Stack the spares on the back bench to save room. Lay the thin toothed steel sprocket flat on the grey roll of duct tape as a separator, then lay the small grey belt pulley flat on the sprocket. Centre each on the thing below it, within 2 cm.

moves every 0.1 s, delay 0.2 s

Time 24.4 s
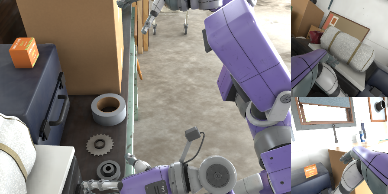C542 R489590438425558467439461569096t515488623i521606624m504606625r487607622e583598494 L480628332429542556566514574096t515512623i521394624m504394625r487393622e548661269

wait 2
Ri501500500r500489501
Ri502500500m501500500r500458494
Rm502500500r502436467
Rm502500500r503447447
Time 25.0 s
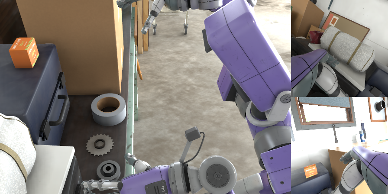C542 R489590438425558467439461569096t515488623i522605624m504606625r487601622e583598494 L480628332429542556566514574096t515512623i521394624m504394625r487393622e548661269

Ri501500500r502475456
Rr501496477
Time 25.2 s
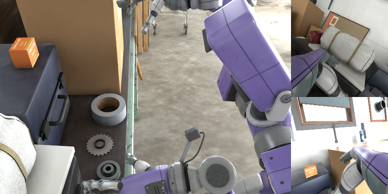C542 R489591438425558467439461569096t515488623i523605624m505606625r488552605e583598494 L480628332429542556566514574096t515512623i521394624m504394625r487393622e548661269

Rr500499493
Ri500498501r500500495
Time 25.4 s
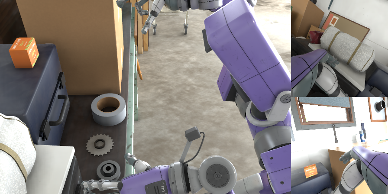C542 R489591438425558467439461569096t515488623i523605624m506606625r490540573e583598494 L480628332429542556566514574096t515512623i521394624m504394625r487393622e548661269

R499509495499500498500t500506501i500491501m500494500r500501496
R498522488497500495500t500511501i500486501m500488500
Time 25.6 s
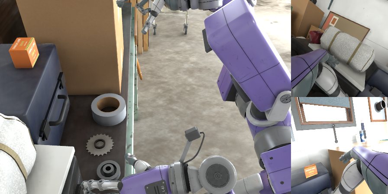C542 R489590438425558467439461569096t515488623i524605624m506606625r490539569e583598494 L480628332429542556566514574096t515512623i521394624m504394625r487393622e548661269

R495534482496501493500t500511501i500488500m500488500
R492540479496501492500t500512500i500490499m500488500
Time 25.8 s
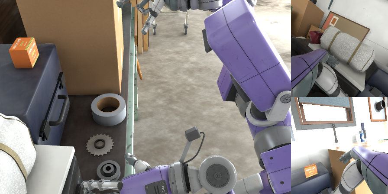C542 R489593436427559466438463569095t515491624i523599626m506603625r490540566e582597493 L480628332429542556566514574096t515512623i521394624m504394625r487393622e548661269

R490544477495500491500t500513500i500489500m500488500
R489544477494500491500t500513500i500488500m500488500
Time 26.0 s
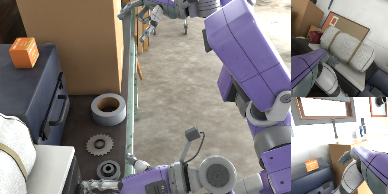C542 R488601432430562465437468571079t515499624i523591625m506595625r490540566e579594491 L480628332429542556566514574096t515512623i521394624m504394625r487393622e548661269

R487543477495500492500t500513500i500487500m500488500
R484543477495500492500t500511500i500488500m500488500
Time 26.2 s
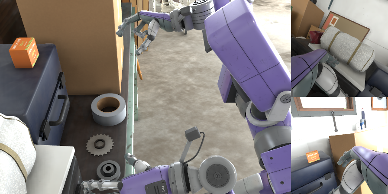C542 R485611427434565463435475572064t515506624i524584625m506587625r490540566e575592488 L480628332429542556566514574096t515512623i521394624m504394625r487393622e548661269

R482542477495500492500t500510500i500488500m500488500
R481541478495500492500t500509500i500488500m500488500e459501485
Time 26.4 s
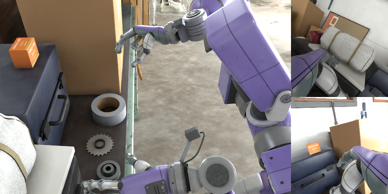C542 R483621422438567460434482573049t515514624i523576625m506580625r490540566e569589484 L480628332429542556566514574096t515512623i521394624m504394625r487393622e548661269

R479541478495500492500t500509500i500495500m500488500e450513491
R476540479495500493500t500510500i500495500m500495500e451519491
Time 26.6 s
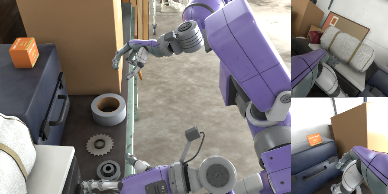C542 R479630417442569458433489574036t515520624i524569625m506572625r490540566e561588480 L480628332429542556566514574096t515512623i521394624m504394625r487393622e548661269

R474539479495500494500t500502500i500499500m500498500e452524490
R474538479495500494500t501509498i499492499m500495498r500500499e454528490
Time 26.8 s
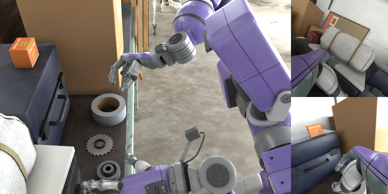C542 R474639412446571455433496574025t515525624i524565625m506565626r490540566e550592478 L480628332429542556566514574096t515512623i521394624m504394625r487393622e548661269

R473536480496500494500t500502500i500499500m500497500r500499500e458530489
R471536481496500495500t500507498i500497499m500496499r500500499e460536489
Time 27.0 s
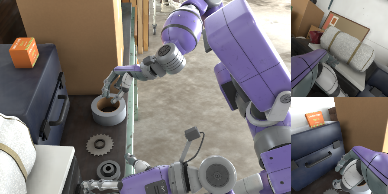C542 R468648407449572453433501574021t515528624i524563625m506565626r490540566e539598476 L480628332429542556566514574096t515512623i521394624m504394625r487393622e547661269

R469535481495500495500t501517494i499492497m500492497r500500498e465534487
R468534482495500495500t500501500i500499500m500499500r500500501e469533485
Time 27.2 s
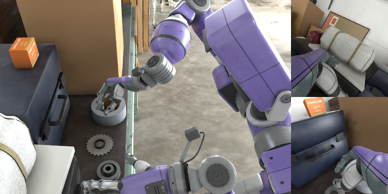C542 R463655402453573451433507574014t516532624i523560625m506561625r490540566e531605473 L480628332429542556566514574096t515512623i521394624m504394625r487393622e547661269

R472529484497500496500t500495502i501504501m500503501r500500501e475529486
R477523488497500497500i501507502e480529489
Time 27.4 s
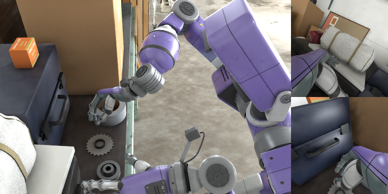C542 R456663398456573448434512574001t516540621i523556623m506557623r490540564e524612469 L480628332429542556566514574096t515512623i521394624m504394625r487393622e547661269

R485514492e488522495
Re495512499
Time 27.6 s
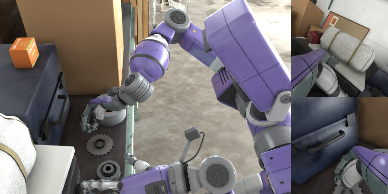C542 R450669395458574447434516574011t515534623i524560625m506561625r490540566e519619467 L480628332429542556566514574096t515512623i521394624m504394625r487393622e548661269

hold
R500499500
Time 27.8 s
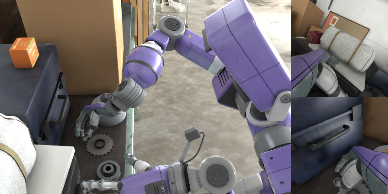C542 R448672393459573446434518573016t515532624i524562625m506562625r490540566e518622466 L480628332429542556566514574096t515512623i521394624m504394625r487393622e548661269

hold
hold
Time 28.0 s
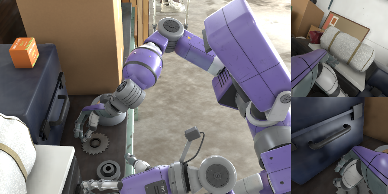C542 R448672393459573446434517573016t515531624i524562625m506562625r490540566e518622466 L480628332429542556566514574096t515512623i521394624m504394625r487393622e548661269

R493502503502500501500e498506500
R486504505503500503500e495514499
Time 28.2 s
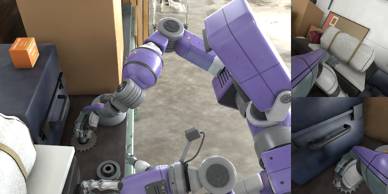C542 R448672393459573446434517573016t515531624i524562625m506562625r490540566e518622466 L480628332429542556566514574096t515512623i521394624m504394625r487393622e548661269

R482509506505500504500e492526499
R483513505505500505500e492532500
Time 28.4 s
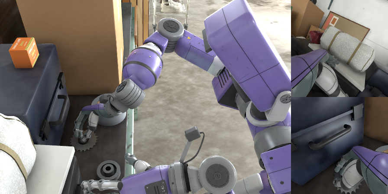C542 R446672394458574447434515574016t515531624i524562625m506562625r490540566e517625466 L480628332429542556566514574096t515512623i521394624m504394625r487393622e548661269

R489514504504500504500e494526500
R496512502503501503500e497518499
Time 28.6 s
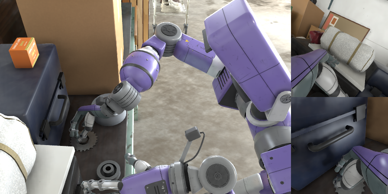C542 R442675395456574450434510574016t515531624i524562625m506562625r490540566e515631466 L480628332429542556566514574096t515512623i521394624m504394625r487393622e548661269

R499507500e498510499
R500502499500500501500
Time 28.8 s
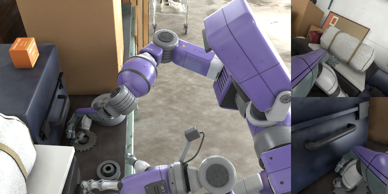C542 R440678396454575452433506574016t515531624i524562625m506562625r490540566e514635466 L480628332429542556566514574096t515512623i521394624m504394625r487393622e548661269

hold
hold
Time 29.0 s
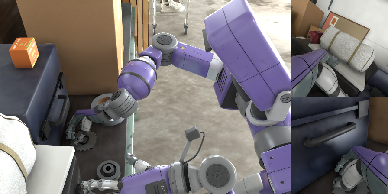C542 R439678396452574453434505575016t515531624i524562625m506562625r490540566e514636466 L480628332429542556566514574096t515512623i521394624m504394625r487393622e547661269

R508502499501500499500m500500501
R516502499502499497500
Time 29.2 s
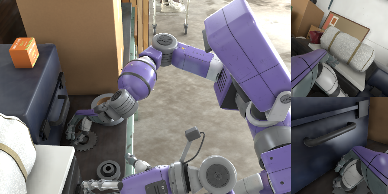C542 R439678396452574453434505575016t515531624i524562625m506562625r490540566e514636466 L480628332429542556566514574096t515512623i521394624m504394625r487393622e547661269

R520502498503499496500m500500501
R522502498504499495500e501496501
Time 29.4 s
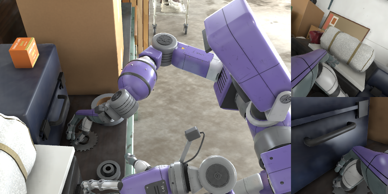C542 R442678396453575453434505575016t515531624i524562625m506563625r490540566e515635467 L480628332429542556566514574096t515512623i521394624m504394625r487393622e547661269

R523502497504499495500e501498501
R522502497504499495500
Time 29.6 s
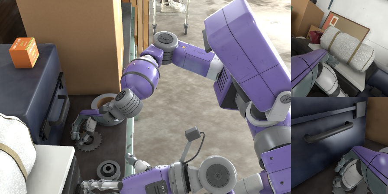C542 R446678396455577455433505574016t515531624i524562625m507562625r490540566e515634467 L480628332429542556566514574096t515512623i521394624m504394625r487393622e548661269

R520502498503499495500
R518502498502499496500
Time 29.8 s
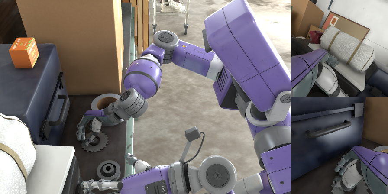C542 R451678395458580457433505574016t515531624i524562625m507562625r490540566e515633467 L480628332429542556566514574096t515512623i521394624m504394625r487393622e548661269

R510502499
R504502500501500499500
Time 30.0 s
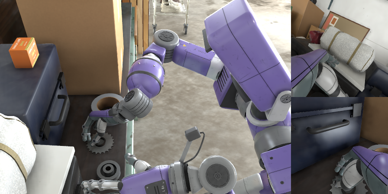C542 R455678395461582458432505573016t515531624i524562625m506562625r490540566e515632467 L480628332429542556566514574096t515512623i521394624m504394625r487393622e548661269

hold
hold
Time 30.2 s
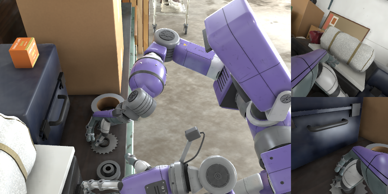C542 R457678395461582458432505573016t515531624i524562625m507562626r490540566e515632467 L480628332429542556566514574096t515512623i521394624m504394625r487393622e548661269

R509502498
R518502496
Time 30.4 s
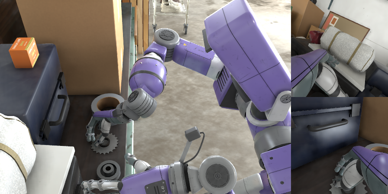C542 R457678395461582459432504573016t515531624i524562625m507562625r490540566e515632467 L480628332429542556566514574096t515512623i521394624m504394625r487393622e548661269

R523502495e500500500
R524502495m499501500e500500501
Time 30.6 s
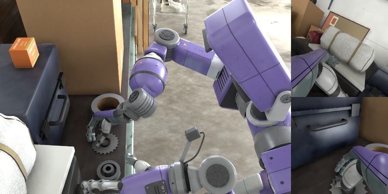C542 R459678394461583459432505573016t515531624i524562625m506562625r490540566e515631467 L480628332429542556566514574096t515512623i521394624m504394625r487393622e548661269

R523502496e500499500
R519501496e499500498
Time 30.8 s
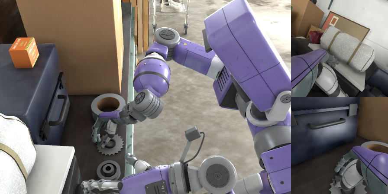C542 R464678393461583459432504573016t515531624i524562625m506562625r490540566e515631467 L480628332429542556566514574096t515512623i521394624m504394625r487393622e548661269

R512501497m500501500
R504500499
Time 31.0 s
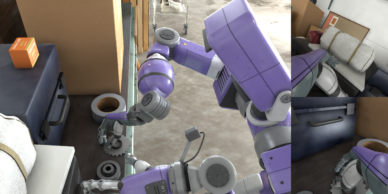C542 R469679392461583459432505573016t515531624i524562625m506563625r490540566e515631466 L480628332429542556566514574096t515512623i521394624m504394625r487393622e548661269

hold
hold
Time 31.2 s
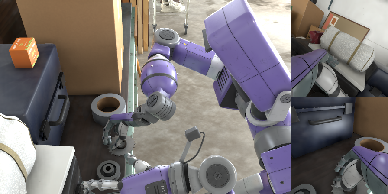C542 R471679392461583459432505573017t515531624i524562625m506563625r490540566e515631466 L480628332429542556566514574096t515512623i521394624m504394625r487393622e548661269

R500498500m501500500
R500495500499501499500
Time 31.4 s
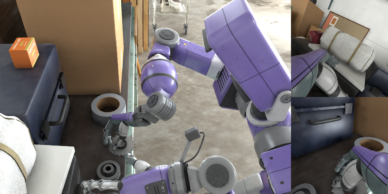C542 R471679392461583459432505573017t515531624i524562625m506563625r490540566e515631466 L480628332429542556566514574096t515512623i521394624m504394625r487393622e548661269

R501489501494504497500m500499500
R502484503489508495500
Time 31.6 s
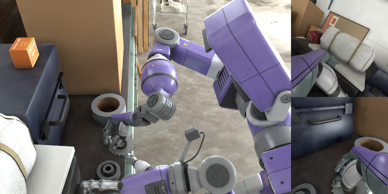C542 R471678392462583459432505573017t515531624i524562625m506563625r490540566e515631466 L480628332429542556566514574096t515512623i521394624m504394625r487393622e548661269

R505485505486509493500
R508488507485510493500
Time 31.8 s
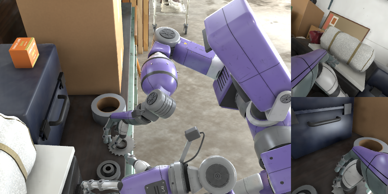C542 R471675392462581456435511576016t515531624i524562625m506563625r490540566e516630468 L480628332429542556566514574096t515512623i521394624m504394625r487393622e548661269

R511494508486510493500e508506516
R512497508486509493500e508509515
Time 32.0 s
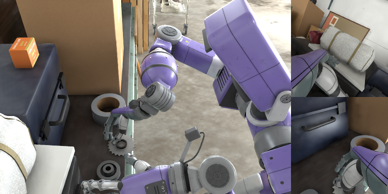C542 R473672393463578450442523578016t515531624i524562625m506562625r490540566e518629471 L480628332429542556566514574096t515512623i521394624m504394625r487393622e548661269

R513500509486509493500
R512501509486510493500e512501517
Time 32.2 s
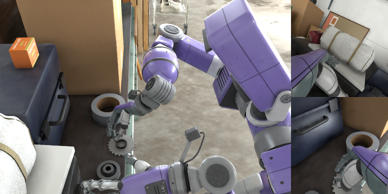C542 R475671394463574444450534579016t515531624i524562625m506562625r490540566e520631474 L480628332429542556566514574096t515512623i521394624m504394625r487393622e548661269

R512503508486510492500e513499517
R512503508486509493500e514500516
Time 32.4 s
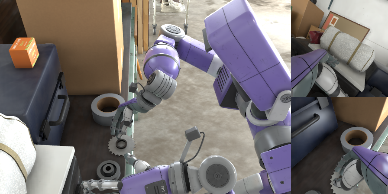C542 R478671396463570439457545578016t515531624i524562625m506562625r490540566e522632478 L480628332429542556566514574096t515512623i521394624m504394625r487393622e548661269

R512503508486509493500e514505517
R512503509486510493500e514510518
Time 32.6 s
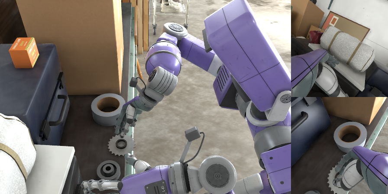C542 R480671398462566435466555576016t515531624i524562625m506562625r490540566e525632482 L480628332429542556566514574096t515512623i521394624m504394625r487393622e548661269

R511503508486509493500e516507518
R512504507486509493500e518500517
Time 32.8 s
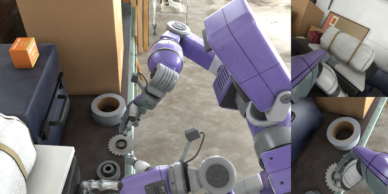C542 R483672399460560431474565572016t515531624i524562625m506562625r490540566e528634485 L480628332429542556566514574096t515512623i521394624m504394625r487393622e548661269

R512505508486510493500e519501517
R512506508486509493500e519507516
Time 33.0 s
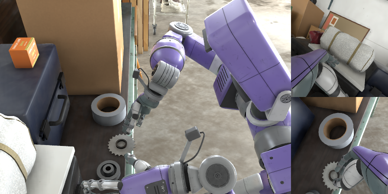C542 R485672401458555428483574566016t515531624i524562625m506562625r490540566e532634489 L480628332429542556566514574096t515512623i521394624m504394625r487393622e548661269

R511509507486509492500e519508516
R510511506486509493500e519504513
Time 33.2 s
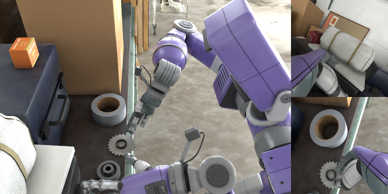C542 R488673403455549426492581558016t515531624i524562625m506562625r490540566e536636493 L480628332429542556566514574096t515512623i521394624m504394625r487393622e548661269

R508513505486510493500e518504512
R507516504486510493500e518505512
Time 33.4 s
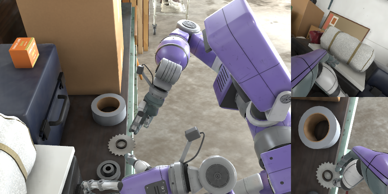C542 R490675404452544424500587550016t515531624i524562625m506562625r490540566e540637496 L480628332429542556566514574096t515512623i521394624m504394625r487393622e548661269

R504518502486509493500e514507509
R502517501487508494500e512508507
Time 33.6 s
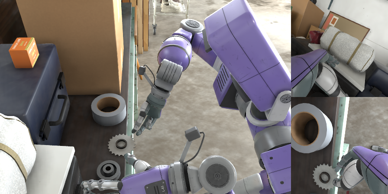C542 R492678405449538423508591540016t515531624i524562625m506562625r490540566e544638498 L480628332429542556566514574096t515512623i521394624m504394625r487393622e548661269

R501511501493505496500e506504504
hold
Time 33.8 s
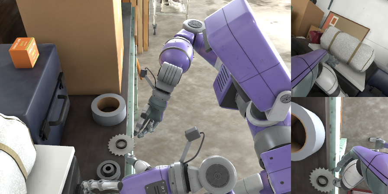C542 R492681405445533423515594529016t515531624i524562625m506562625r490540566e547639500 L480628332429542556566514574096t515512623i521394624m504394625r487393622e548661269

hold
hold
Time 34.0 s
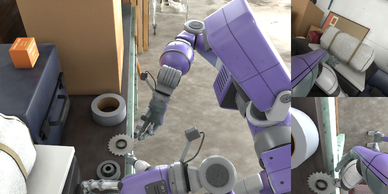C542 R492683405443531424519595525016t515531624i524562625m506562625r490540566e547640500 L480628332429542556566514574096t515512623i521394624m504394625r487393622e548661269

R494500493
R489500486
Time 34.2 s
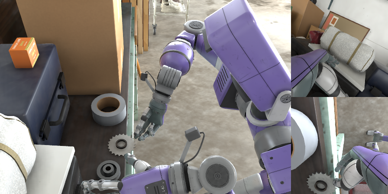C542 R492683405444531424519595525016t515531624i524562625m506562625r490540566e547640500 L480628332429542556566514574096t515512623i521394624m504394625r487393622e548661269

R488501484
R489501486
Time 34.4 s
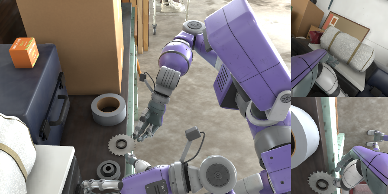C542 R490683403444531424519595525016t515531624i524562625m506562625r490540566e543639498 L480628332429542556566514574096t515512623i521394624m504394625r487393622e548661269

R494500492
hold
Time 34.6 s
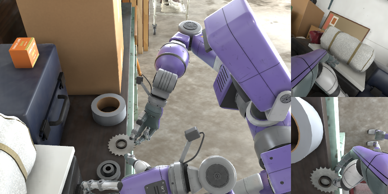C542 R488683399444531424519595525016t515531624i524562625m506562625r490540566e539638495 L480628332429542556566514574096t515512623i521394624m504394625r487393622e548661269

hold
hold
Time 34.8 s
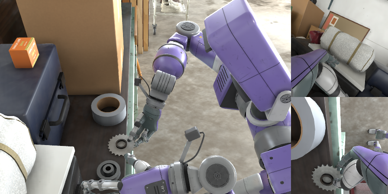C542 R487683399444531424519595525016t515531624i524562625m506562625r490540566e538638495 L480628332429542556566514574096t515512623i521394624m504394625r487393622e548661269

Rt500505500i500495500m500496500
hold
Ri500495500m500495500
Rt500504500i500495500m500495500
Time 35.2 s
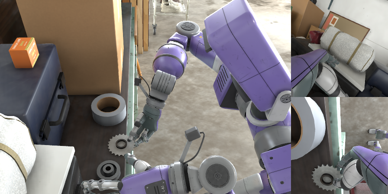C542 R487683399444531424518595525012t515533624i524560625m506560625r490540566e538638495 L480628332429542556566514574096t515512623i521394624m504394625r487393622e548661269

Rt499504500i500495500m500495500
Rt499504500i500495500m500495500
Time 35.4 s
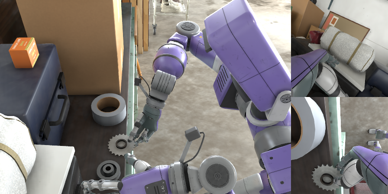C542 R487683399444531424518595525007t516536624i524557625m506558625r490540566e538638495 L480628332429542556566514574096t515512623i521394624m504394625r487393622e548661269

Rt500499500i500497500m500497500
Rt502515494i498493497m500494496r500500499
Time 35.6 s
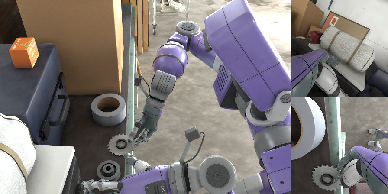C542 R487683399444531424518595525003t515537625i524555626m506555626r490540566e539638495 L480628332429542556566514574096t515512623i521394624m504394625r487393622e548661269

Rt504530485i496486493m499488492r500500497
Rt506541477i495481490m498483489
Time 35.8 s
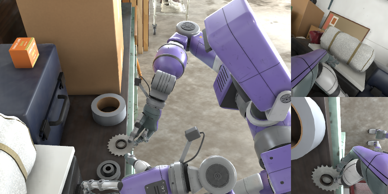C542 R487683399444531424518595525002t515536625i524554626m506554626r490540566e539638495 L480628332429542556566514574096t515512623i521394624m504394625r487393622e548661269

R500494501500501500500t505538478r500500497
R500482502500504500500t506536479i496480490m498482489r500500497
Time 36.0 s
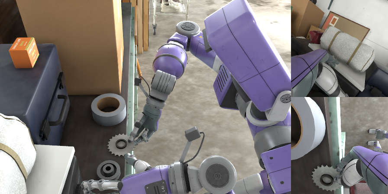C542 R487683399444531424518595525000t515540623i523553625m506554625r490540564e539638495 L480628332429542556566514574096t515512623i521394624m504394625r487393622e548661269

R501470508501508499500
R501463519501512498500r500500497e511486504
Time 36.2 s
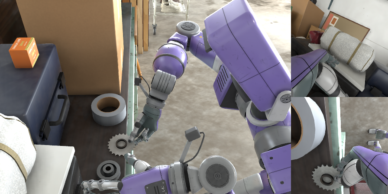C542 R487681399442531424519595525000t515541623i524553625m507554625r490540562e539636495 L480628332429542556566514574096t515512623i521394624m504394625r487393622e548661269

R497462531502516498500e516489508
R492469541502518497500r500501497
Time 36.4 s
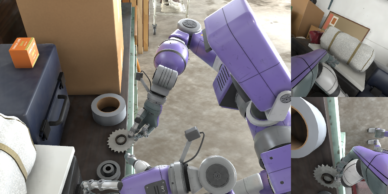C542 R487674402438532429521595524000t515540623i523553625m506553624r490540561e541633496 L480628332429542556566514574096t515512623i521394624m504394625r487393622e548661269

R485476544502518497500
R477483542502516498500
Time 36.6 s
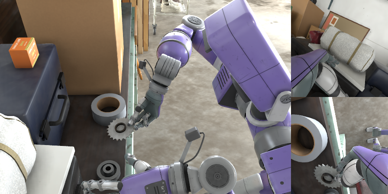C542 R486666410430534438526594523000t515540623i523553625m506553624r490540559e546631498 L480628332429542556566514574096t515512623i521394624m504394625r487393622e548661269

R474488536502514498500r500501498
R477492528501510498500
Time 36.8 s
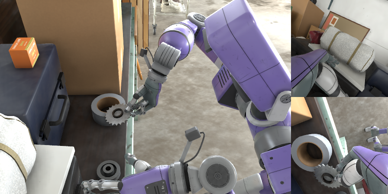C542 R482662419423537447531593520000t515540623i523553625m506553624r490541558e548631500 L480628332429542556566514574096t515512623i521394624m504394625r487393622e548661269

R485495518501506499500
R494498508501503500500
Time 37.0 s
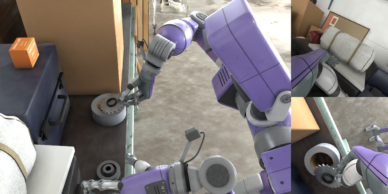C542 R476660427419539455534592518000t515540623i523553625m506553624r490542557e549630500 L480628332429542556566514574096t515512623i521394624m504394625r487393622e548661269

hold
hold
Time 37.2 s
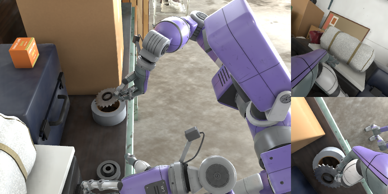C542 R474659430418539458535592518000t515540623i523553625m506553624r490542556e549630500 L480628332429542556566514574096t515512623i521394624m504394625r487393622e548661269

hold
R499505500501500498500
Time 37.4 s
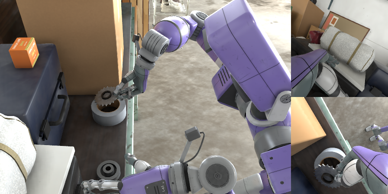C542 R474659430418539459535592518000t515540623i523553625m506553624r490542556e549630500 L480628332429542556566514574096t515512623i521394624m504394625r487393622e548661269

R499510500503500495500e492501496
R499511500503500493500e490502495
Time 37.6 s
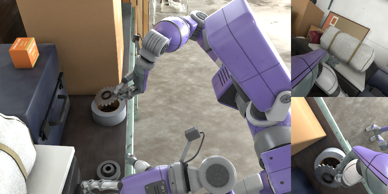C542 R474660430418540459536591518000t515540623i523553625m506553624r490542556e548630499 L480628332429542556566514574096t515512623i521394624m504394625r487393622e548661269

R499509501503500494500
R499506501
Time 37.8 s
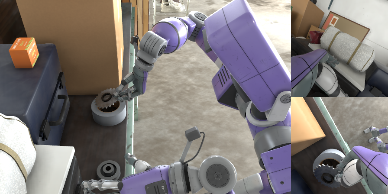C542 R473662431421546460541589521000t515540623i523553625m506553624r490542556e546630498 L480628332429542556566514574096t515512623i521394624m504394625r487393622e547661269

R500502500
hold
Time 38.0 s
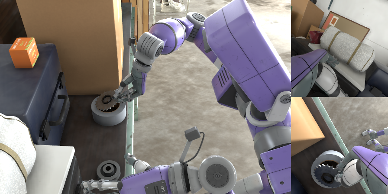C542 R473664431422548461543588522000t515540623i523553625m506553624r490542556e545630498 L480628332429542556566514574096t515512623i521394624m504394625r487393622e547661269

hold
Rt502519492i498490496m499491496r500501500
Rt500501500i500499500m500499500r500501500
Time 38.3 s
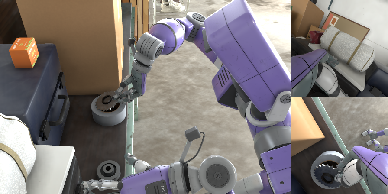C542 R473664431422548461543588522000t515540623i523553625m506553624r490542556e545630498 L480628332429542556566514574096t515512623i521394624m504394625r487393622e547661269

Rt500499500i500501500m500501500r500499500
Rt500499500i500502500m500502500r500499500
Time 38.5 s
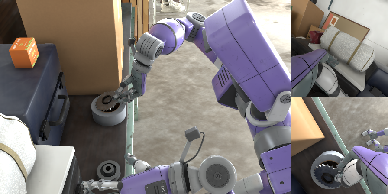C542 R473664431422548461543588522000t515540623i523554625m506553624r490543556e545630498 L480628332429542556566514574096t515512623i521394624m504394625r487393622e547661269

Rt500499499i500502499m500502499
Rt500498499i500503499m500503499
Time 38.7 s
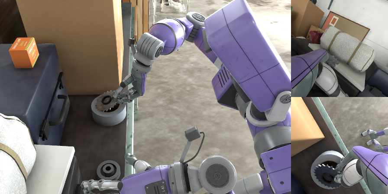C542 R473664431422548461543588522002t515538624i523555626m506554625r490542556e545630498 L480628332429542556566514574096t515512623i521394624m504394625r487393622e547661269

Rt500494500i500507500m500506500r500499504
Rm500506501r500499505
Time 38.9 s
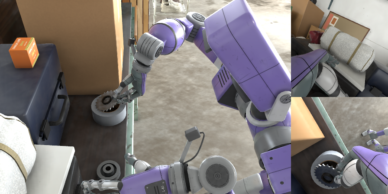C542 R473664431422548461543588522003t515537624i523556625m506555624r490542556e545630498 L480628332429542556566514574096t515512623i521394624m504394625r487393622e547661269

Rr500499505
Rr500499506
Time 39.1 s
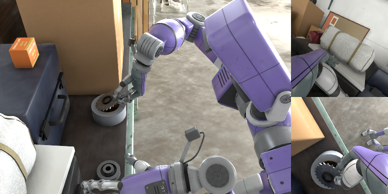C542 R473664431422548461543588522010t515534623i523560625m506559624r490541558e545630498 L480628332429542556566514574096t515512623i521394624m504394625r487393622e547661269

R502501500i501499500
R504502500r500500504
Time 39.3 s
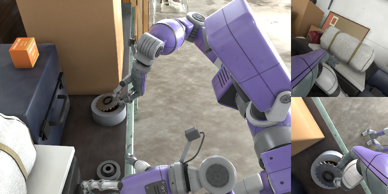C542 R473664431422548461543588522015t515532624i523563626m506561625r490541561e545630498 L480628332429542556566514574096t515512623i521394624m504394625r487393622e547661269

R506502500
R508501499
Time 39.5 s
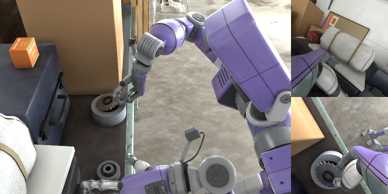C542 R474664431422548461543588522015t515532624i524563626m506562625r490540564e545630498 L480628332429542556566514574096t515512623i521394624m504394625r487393622e547661269

R508502499m500501501
R508504499
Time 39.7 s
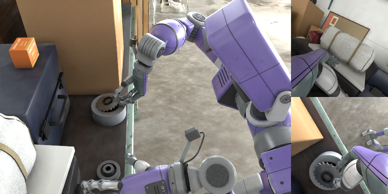C542 R475664431422548461543588522015t515532624i524562626m506561625r490540566e546630498 L480628332429542556566514574096t515512623i521394624m504394625r487393622e547661269

R509504500
R510503500
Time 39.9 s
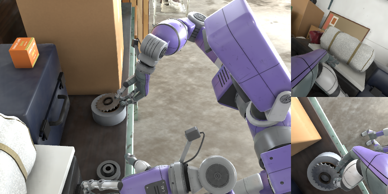C542 R477665430422548461543588522015t515532624i524562626m506562625r490540566e547631499 L480628332429542556566514574096t515512623i521394624m504394625r487393622e547661269

R512498499
R515491499
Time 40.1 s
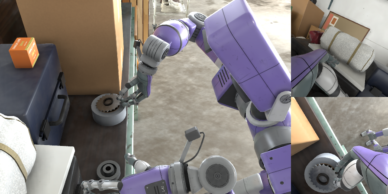C542 R479666430422548461543588522016t515532624i524562626m506562626r490540566e548631500 L480628332429542556566514574096t515512623i521394624m504394625r487393622e547661269

R513489499
R506494500
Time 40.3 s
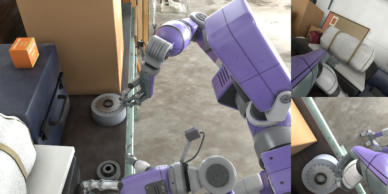C542 R482665430422548461543588522015t515532624i524562626m506562626r490540566e550631500 L480628332429542556566514574096t515512623i521394624m504394625r487393622e547661269

R501499500
hold
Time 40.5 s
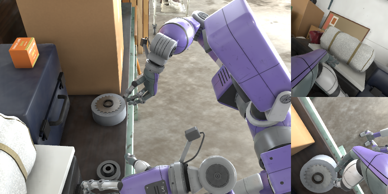C542 R484663430422548461543588522015t515532624i524562626m506562626r490540566e551630501 L480628332429542556566514574096t515512623i521394624m504394625r487393622e547661269

hold
R500500490504494503500t500494501i500506500m500506500
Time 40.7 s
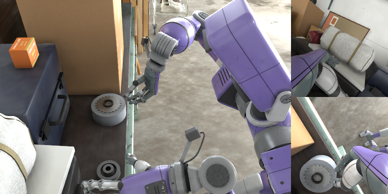C542 R484663430422548461543588522015t515532624i524562626m506562626r490540566e551630501 L480628332429542556566514574096t515512623i521394624m504394625r487393622e547661269

R500501481507489507500t500488501i500512500m500511500
R500501478509487509500t500484501i500516500m500516500
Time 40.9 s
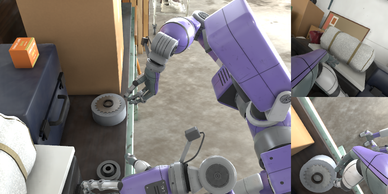C542 R484663429422548459541588525017t515531624i524563626m506563626r490540566e550630500 L480628333429542556566514574096t515512623i521394624m504394625r487393622e547661269

R500501480509486510500t500482500i500518500m500518500e488498493
R499500481509485510500t500481500i500518500m500518500e488498492
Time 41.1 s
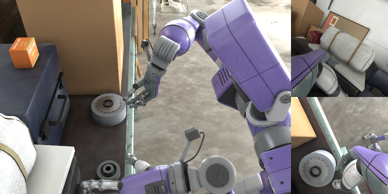C542 R485663424423546455532588535036t515522625i524573626m506572626r490540566e547628498 L480628332429542556566514574096t515512623i521394624m504394625r487393622e547661269

R499501482509486509500t500481499i500518499m500518499e489497493
R499501483509486509500t500486499i500513499m500513499e490498493
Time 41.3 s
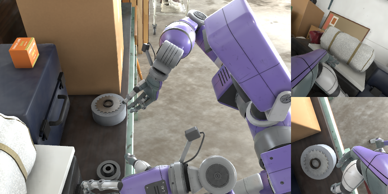C542 R484663419425543449521588544058t515511625i524584626m506584626r490540566e544628497 L480628332429542556566514574096t515512623i521394624m504394625r487393622e548661269

R499501484509486509500
R499501484508486509500t500497500
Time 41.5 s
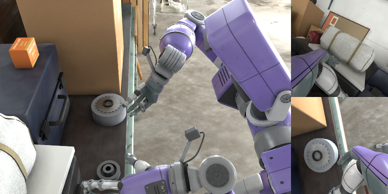C542 R484663415428542444510585551079t515500624i524594625m506594625r490540566e542627495 L480628332429542556566514574096t515512623i521394624m504394625r487393622e548661269

R498501484509486510500
R498501485509487509500
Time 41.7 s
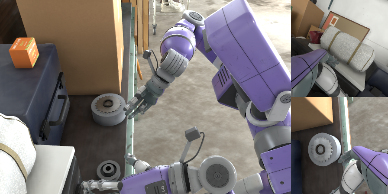C542 R484663411432541439498582557085t515497624i524597625m506597625r490540566e540627494 L480628332429542556566514574096t515512623i521394624m504394625r487393622e548661269

R497501485509487509500
R497501485509486509500
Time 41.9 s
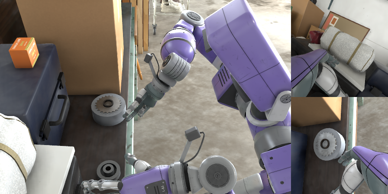C542 R484663408435540436487577562085t515497624i524597625m506597625r490540566e538626492 L480628332429542556566514574096t515512623i521394624m504394625r487393622e548661269

R497501485508486509500
R497501485508486509500
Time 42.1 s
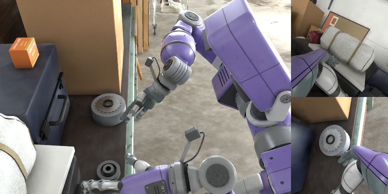C542 R483664404439540432475572565085t515497624i524597625m506597625r490540566e536625490 L480628332429542556566514574096t515512623i521394624m504394625r487393622e548661269

R496501486509486509500e493502495
R496502486509487509500e492504495
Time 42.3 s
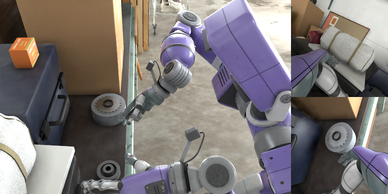C542 R483664401444541428463565566085t515497624i524597625m506597625r490540566e535625489 L480628332429542556566514574096t515512623i521394624m504394625r487393622e548661269

R496502485508487510500
R495502485509486510500
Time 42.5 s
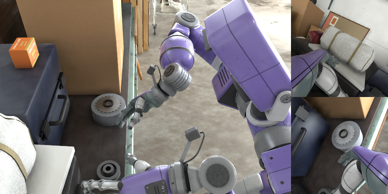C542 R482664398449542425452558566085t515497624i524597625m506597625r490540566e533626488 L480628332429542556566514574096t515512623i521394624m504394625r487393622e548661269

R495501485509486509500
R495501486508487509500
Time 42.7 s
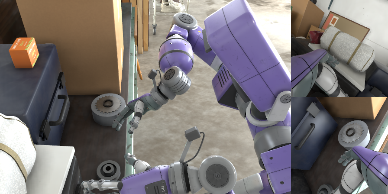C542 R481665394453544423441549564085t515497624i524597625m506597625r490540566e532626487 L480628332429542556566514574096t515512623i521394624m504394625r487393622e548661269

R494502485509486509500
R494502485509486509500
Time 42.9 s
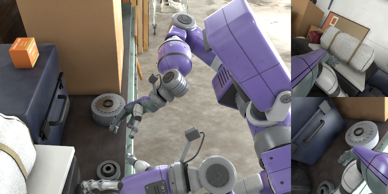C542 R480665391458546421432541560085t515497624i524597625m506597625r490540566e530626485 L480628332429542556566514574096t515512623i521394624m504394625r487393622e548661269

R494501485509486509500
R493502485509486510500
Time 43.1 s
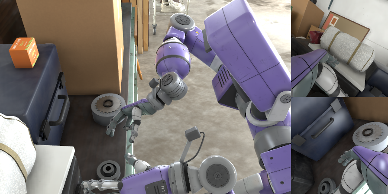C542 R479666388464549420423532555085t515497624i524597625m506597625r490540566e529626484 L480628332429542556566514574096t515512623i521394624m504394625r487393622e548661269

R493502484509486510500
R493502483508487509500e492502492
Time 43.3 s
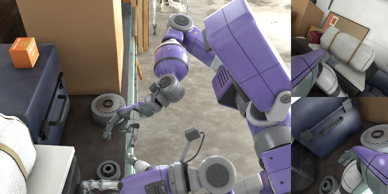C542 R478666384468552420415523548085t515497624i524597625m506597625r490540566e528625482 L480628332429542556566514574096t515512623i521394624m504394625r487393622e548661269

R492502483508487509500e492502492
R492502482509486509500e492500491
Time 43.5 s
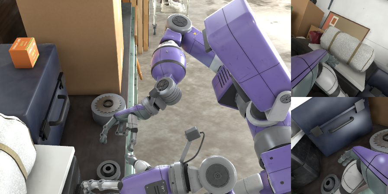C542 R476667380473555421410514540085t515497624i524597625m506597625r490540566e526625480 L480628332429542556566514574096t515512623i521394624m504394625r487393622e548661269

R491503482509486509500e492498489
R491503481508487509500
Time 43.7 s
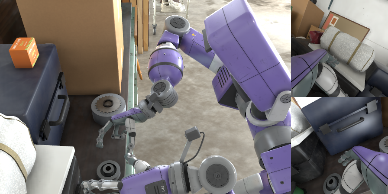C542 R475667377477558422405505531085t515497624i524597625m506597625r490540566e524625478 L480628332429542556566514574096t515512623i521394624m504394625r487393622e548661269

R492502481508488509500
R495501488505493505500
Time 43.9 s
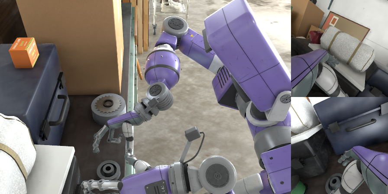C542 R473668372481562424402496521085t515497624i524597625m506597625r490540566e522625475 L480628332429542556566514574096t515512623i521394624m504394625r487393622e547661269

hold
hold
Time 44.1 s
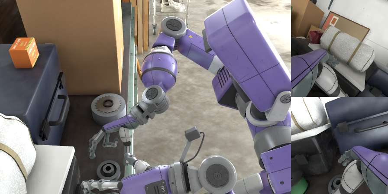C542 R472669369483565426401491515085t515497624i524597625m506597625r490540566e521624473 L480628332429542556566514574096t515512623i521394624m504394625r487393622e547661269

hold
R500512497
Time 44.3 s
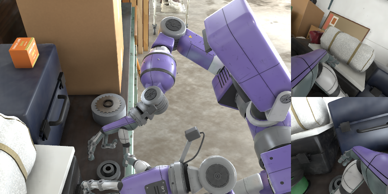C542 R472669369483565426401491515085t515497624i524597625m506597625r490540566e521624473 L480628332429542556566514574096t515512623i521394624m504394625r487393622e547661269

R499524495
R499527496
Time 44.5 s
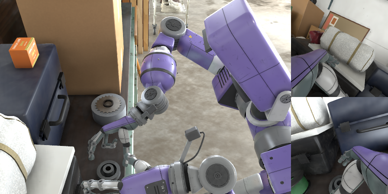C542 R472670369483565425401491515085t515497624i524597625m506597625r490540566e520625472 L480628332429542556566514574096t515512623i521394624m504394625r487393622e548661269

R499523499
R500513500
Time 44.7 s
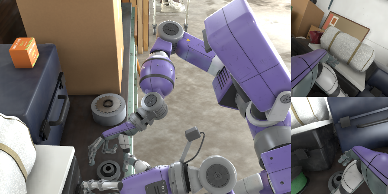C542 R472676368483565426401491515085t515497624i524597625m506597625r490540566e518629471 L480628332429542556566514574096t515512623i521394624m504394625r487393622e547661269

hold
hold
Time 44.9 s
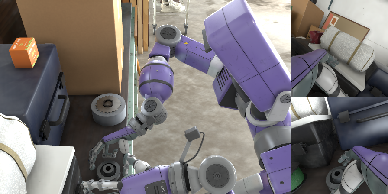C542 R472680368483565425401491515085t515497624i524597625m506597625r490540566e518631471 L480628332429542556566514574096t515512623i521394624m504394625r487393622e547661269

R500500500t500503500i500495500m500497500
Rt500508500i500489500m500491500
Rt500512500i500486500m500488500
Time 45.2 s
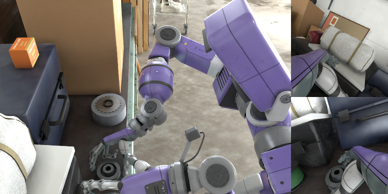C542 R472680368483564425401491515084t515497624i524596625m506596625r490540566e518631471 L480628332429542556566514574096t515512623i521394624m504394625r487393622e548661269

Rt500511500i500487500m500488500
Ri499498500m500494500
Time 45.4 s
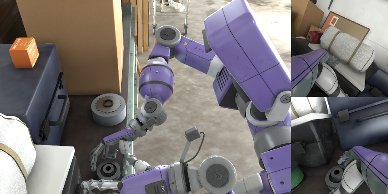C542 R472680368483564425401491515069t515504624i524587625m506589625r490540566e518632471 L480628332429542556566514574096t515512623i521394624m504394625r487393622e548661269

Rt500504500i499498500m501500500
Rt501513500i499494500m500497499r500500497
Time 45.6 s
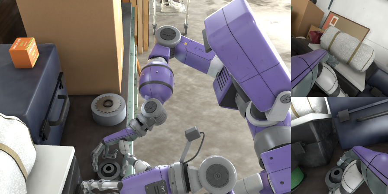C542 R472680368483564425401491515064t515506624i524585625m506585625r490540566e518632471 L480628332429542556566514574096t515512623i521394624m504394625r487393622e548661269

Rt501521499i499489500m500492499
R500498500r500500497
R500489501500502500500t501522497i498488499m500488498r500500497
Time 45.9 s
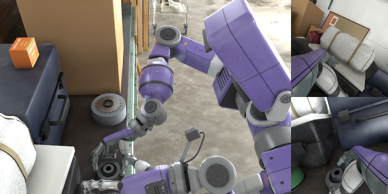C542 R472680368483564425401491515061t515508625i525583625m506586625r490540564e518632471 L480628332429542556566514574096t515512623i521394624m504394625r487393622e548661269

R500478503500505500500t501521497m500484497
R500468512500508500500r500500497
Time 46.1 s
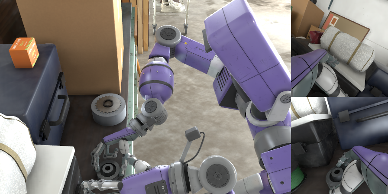C542 R471678368482564426402491516058t515510625i524580625m506587625r490540562e518630471 L480628332429542556566514574096t515512623i521394624m504394625r487393622e548661269

R500466523500510500500r500501497e514482512
R499474534500512500500
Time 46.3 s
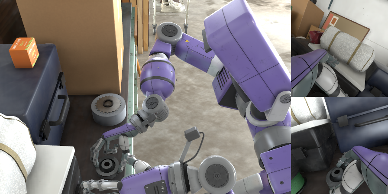C542 R471671370478564427403491522058t515510625i524579625m505586625r490540560e520625472 L480628332429542556566514574096t515512623i521394624m504394625r487393622e548661269

R497484543500514500500t501522497r500501497
R496491548500515500500
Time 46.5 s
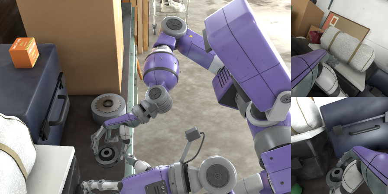C542 R471665377471564429405491530058t515510624i524579625m505586625r490541559e523623476 L480628332429542556566514574096t515512623i521394624m504394625r487393622e548661269

R497494548500515500500
R497496548500516500500r500501499e521505523
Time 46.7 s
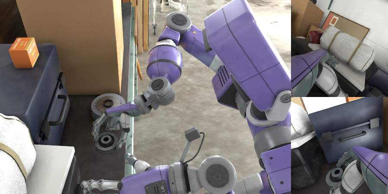C542 R470663388464564432409491541058t515510624i524579625m505586625r490542557e528622481 L480628332429542556566514574096t515512623i521394624m504394625r487393622e548661269

R496497549500516500500
R496497549500515500500
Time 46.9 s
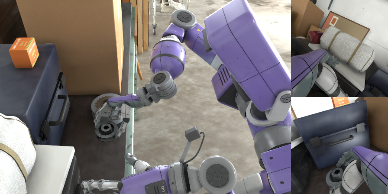C542 R469662398456564437414491551058t515510624i524579625m505586625r490542556e533623487 L480628332429542556566514574096t515512623i521394624m504394625r487393622e548661269

R497496547500514500500
R497496545501513500500
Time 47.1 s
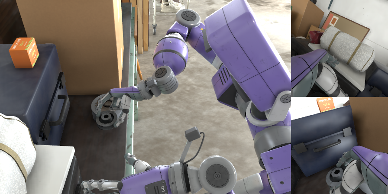C542 R467661409449564442421491560058t515510624i524579625m505586625r490543556e538624491 L480628332429542556566514574096t515512623i521394624m504394625r487393622e548661269

R496496543501511500500
R497497535500509500500e518509513
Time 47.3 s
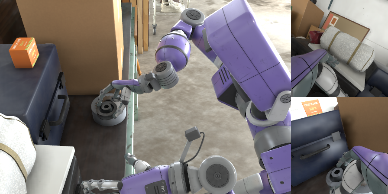C542 R467661420444564448427491568058t515510624i524579625m505586625r490543556e543625495 L480628332429542556566514574096t515512623i521394624m504394625r487393622e548661269

R498498526500506500500e514509510
R499499514500503500500e507505504
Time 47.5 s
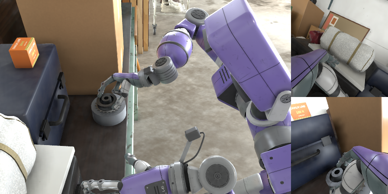C542 R466660428440564452432491572058t515510624i524579625m505586625r490543556e547627498 L480628332429542556566514574096t515512623i521394624m504394625r487393622e548661269

Re502502501
R500499500
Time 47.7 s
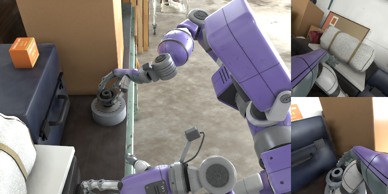C542 R465660431439564453434491574058t515510624i524579625m505586625r490543556e549628500 L480628332429542556566514574096t515512623i521394624m504394625r487393622e548661269

hold
R500500500t500522497r500501500
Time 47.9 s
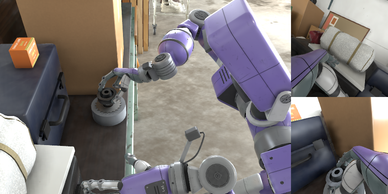C542 R465660431439564453434491574058t515510624i524579625m505586625r490543556e549629500 L480628332429542556566514574096t515512623i521394624m504394625r487393622e547661269

R500506500
R500512499
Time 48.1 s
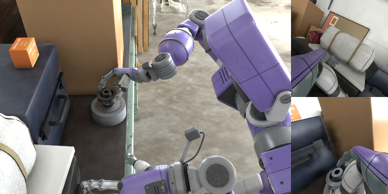C542 R465660432439564453434491574058t515510624i524579625m505586625r490543556e549629500 L480628332429542556566514574096t515512623i521394624m504394625r487393622e547661269

R500514499
R501512500
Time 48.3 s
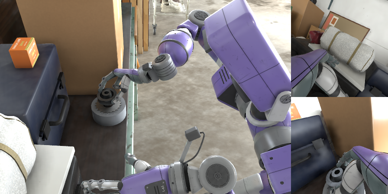C542 R465662431439564453434491574058t515510624i524579625m505586625r490543556e549629500 L480628332429542556566514574096t515512623i521394624m504394625r487393622e547661269

R501506500
hold
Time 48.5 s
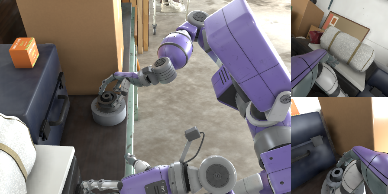C542 R465665431439564453434491574058t515510624i524579625m505586625r490543556e549630500 L480628332429542556566514574096t515512623i521394624m504394625r487393622e547661269

R500501500
hold
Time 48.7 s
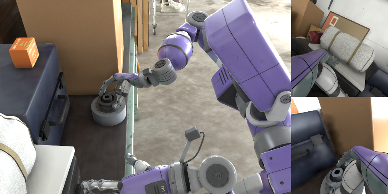C542 R466665431439564453434491574058t515510624i524579625m505586625r490543556e549630500 L480628332429542556566514574096t515512623i521394624m504394625r487393622e547661269

Rt500516499i499494500m501489499
Rt500505500i500498500m500496500
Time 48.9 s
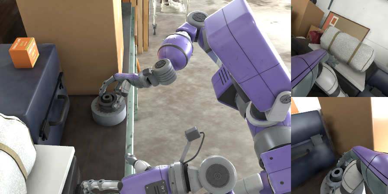C542 R466665431439564453434491574058t515510624i524579625m505586625r490543556e549630500 L480628332429542556566514574096t515512623i521394624m504394625r487393622e547661269

Rt500499500i500501500m500501500
Rt500499500i500502500
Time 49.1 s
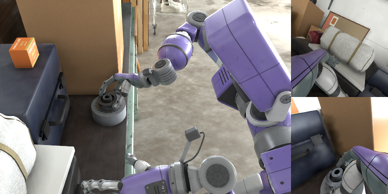C542 R466665431439564453434491574059t515509624i524579625m506587625r490543556e549630500 L480628332429542556566514574096t515512623i521394624m504394625r487393622e547661269

Rt500498500i499503500m500502500
Rt500498500i499503500m500502500
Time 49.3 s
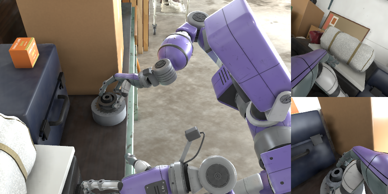C542 R466665431439564453434491574061t515508624i524580625m505588625r490543556e549630500 L480628332429542556566514574096t515512623i521394624m504394625r487393622e547661269

Rt500495500i499508500m500505500r500499501
Rt500493500i499515500m500508500r500498505
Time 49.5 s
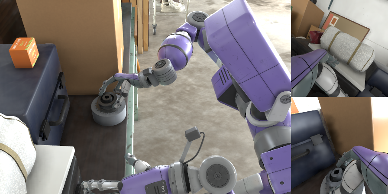C542 R466665431439564453434491574063t515507624i524582625m505589625r490543556e549630500 L480628332429542556566514574096t515512623i521394624m504394625r487393622e547661269

Ri500515499m501505500r500499505
Ri500511499m501501500r500499505
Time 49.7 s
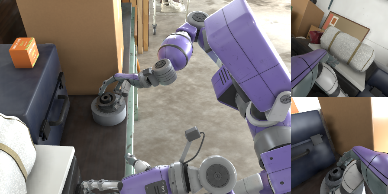C542 R466666431439564453434491574072t515503625i524588626m505593625r490542557e549630500 L480628332429542556566514574096t515512623i521394624m504394625r487393622e547661269

R500498500t500499500i500501500r500499505
R500489500i500496501m500498500r500499504
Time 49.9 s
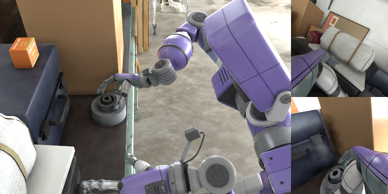C542 R466666431439564453434491574081t515500625i524597625m506595625r490542561e549630500 L480628332429542556566514574096t515512623i521394624m504394625r487393622e547661269

R501477499r500499503
R505466497i500497500r500499502
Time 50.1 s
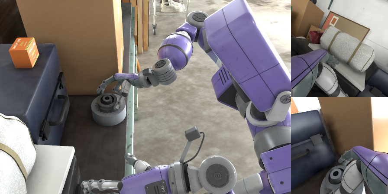C542 R466664431439564453434491574080t515500625i524596625m506594625r490541564e549630500 L480628332429542556566514574096t515512623i521394624m504394625r487393622e547661269

R509459494
R513457491e502484496
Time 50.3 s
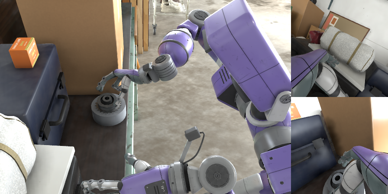C542 R466657431439564453434491574078t515500625i524593626m506593625r490540565e550627499 L480628332429542556566514574096t515512623i521394624m504394625r487393622e547661269

R515457489
R515463489
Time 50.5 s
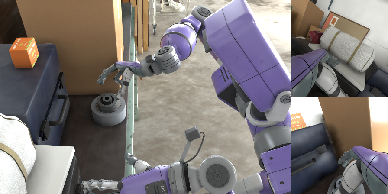C542 R469647429439564453434491574078t515500625i524593625m506593625r490540566e551623499 L480628332429542556566514574096t515512623i521394624m504394625r487393622e547661269

R513469490
R507482495
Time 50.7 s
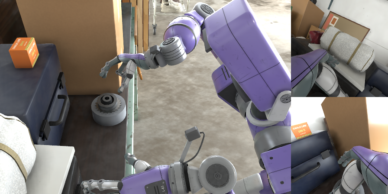C542 R473639427439564453434491574078t515500625i524593625m506593625r490540566e551619498 L480628332429542556566514574096t515512623i521394624m504394625r487393622e548661269

R502494498
R500500500
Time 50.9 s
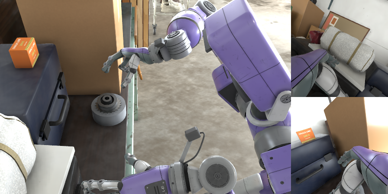C542 R474634425439564453434491574078t515500625i524593625m506593625r490540566e551617497 L480628332429542556566514574096t515512623i521394624m504394625r487393622e548661269

hold
hold
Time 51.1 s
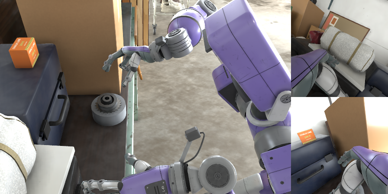C542 R474634425439564453434491574078t515500625i524593625m506593625r490540566e551616497 L480628332429542556566514574096t515512623i521394624m504394625r487393622e548661269

hold
hold
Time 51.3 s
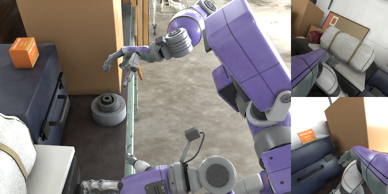C542 R475634425439564453434491574078t515500625i524593625m506593625r490540566e551616497 L480628332429542556566514574096t515512623i521394624m504394625r487393622e548661269

hold
hold
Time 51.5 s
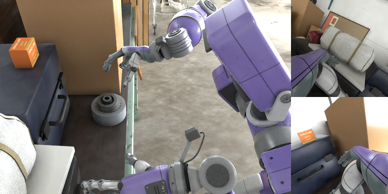C542 R474634425439564453434491574078t515500625i524593625m506593625r490540566e551616497 L480628332429542556566514574096t515512623i521394624m504394625r487393622e548661269

hold
hold
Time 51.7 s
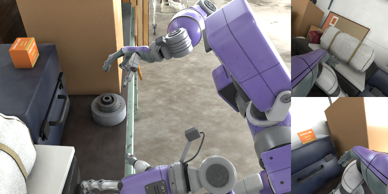C542 R474634425439564453434491574078t515500625i524593625m506593625r490540566e551617497 L480628332429542556566514574096t515512623i521394624m504394625r487393622e548661269

done
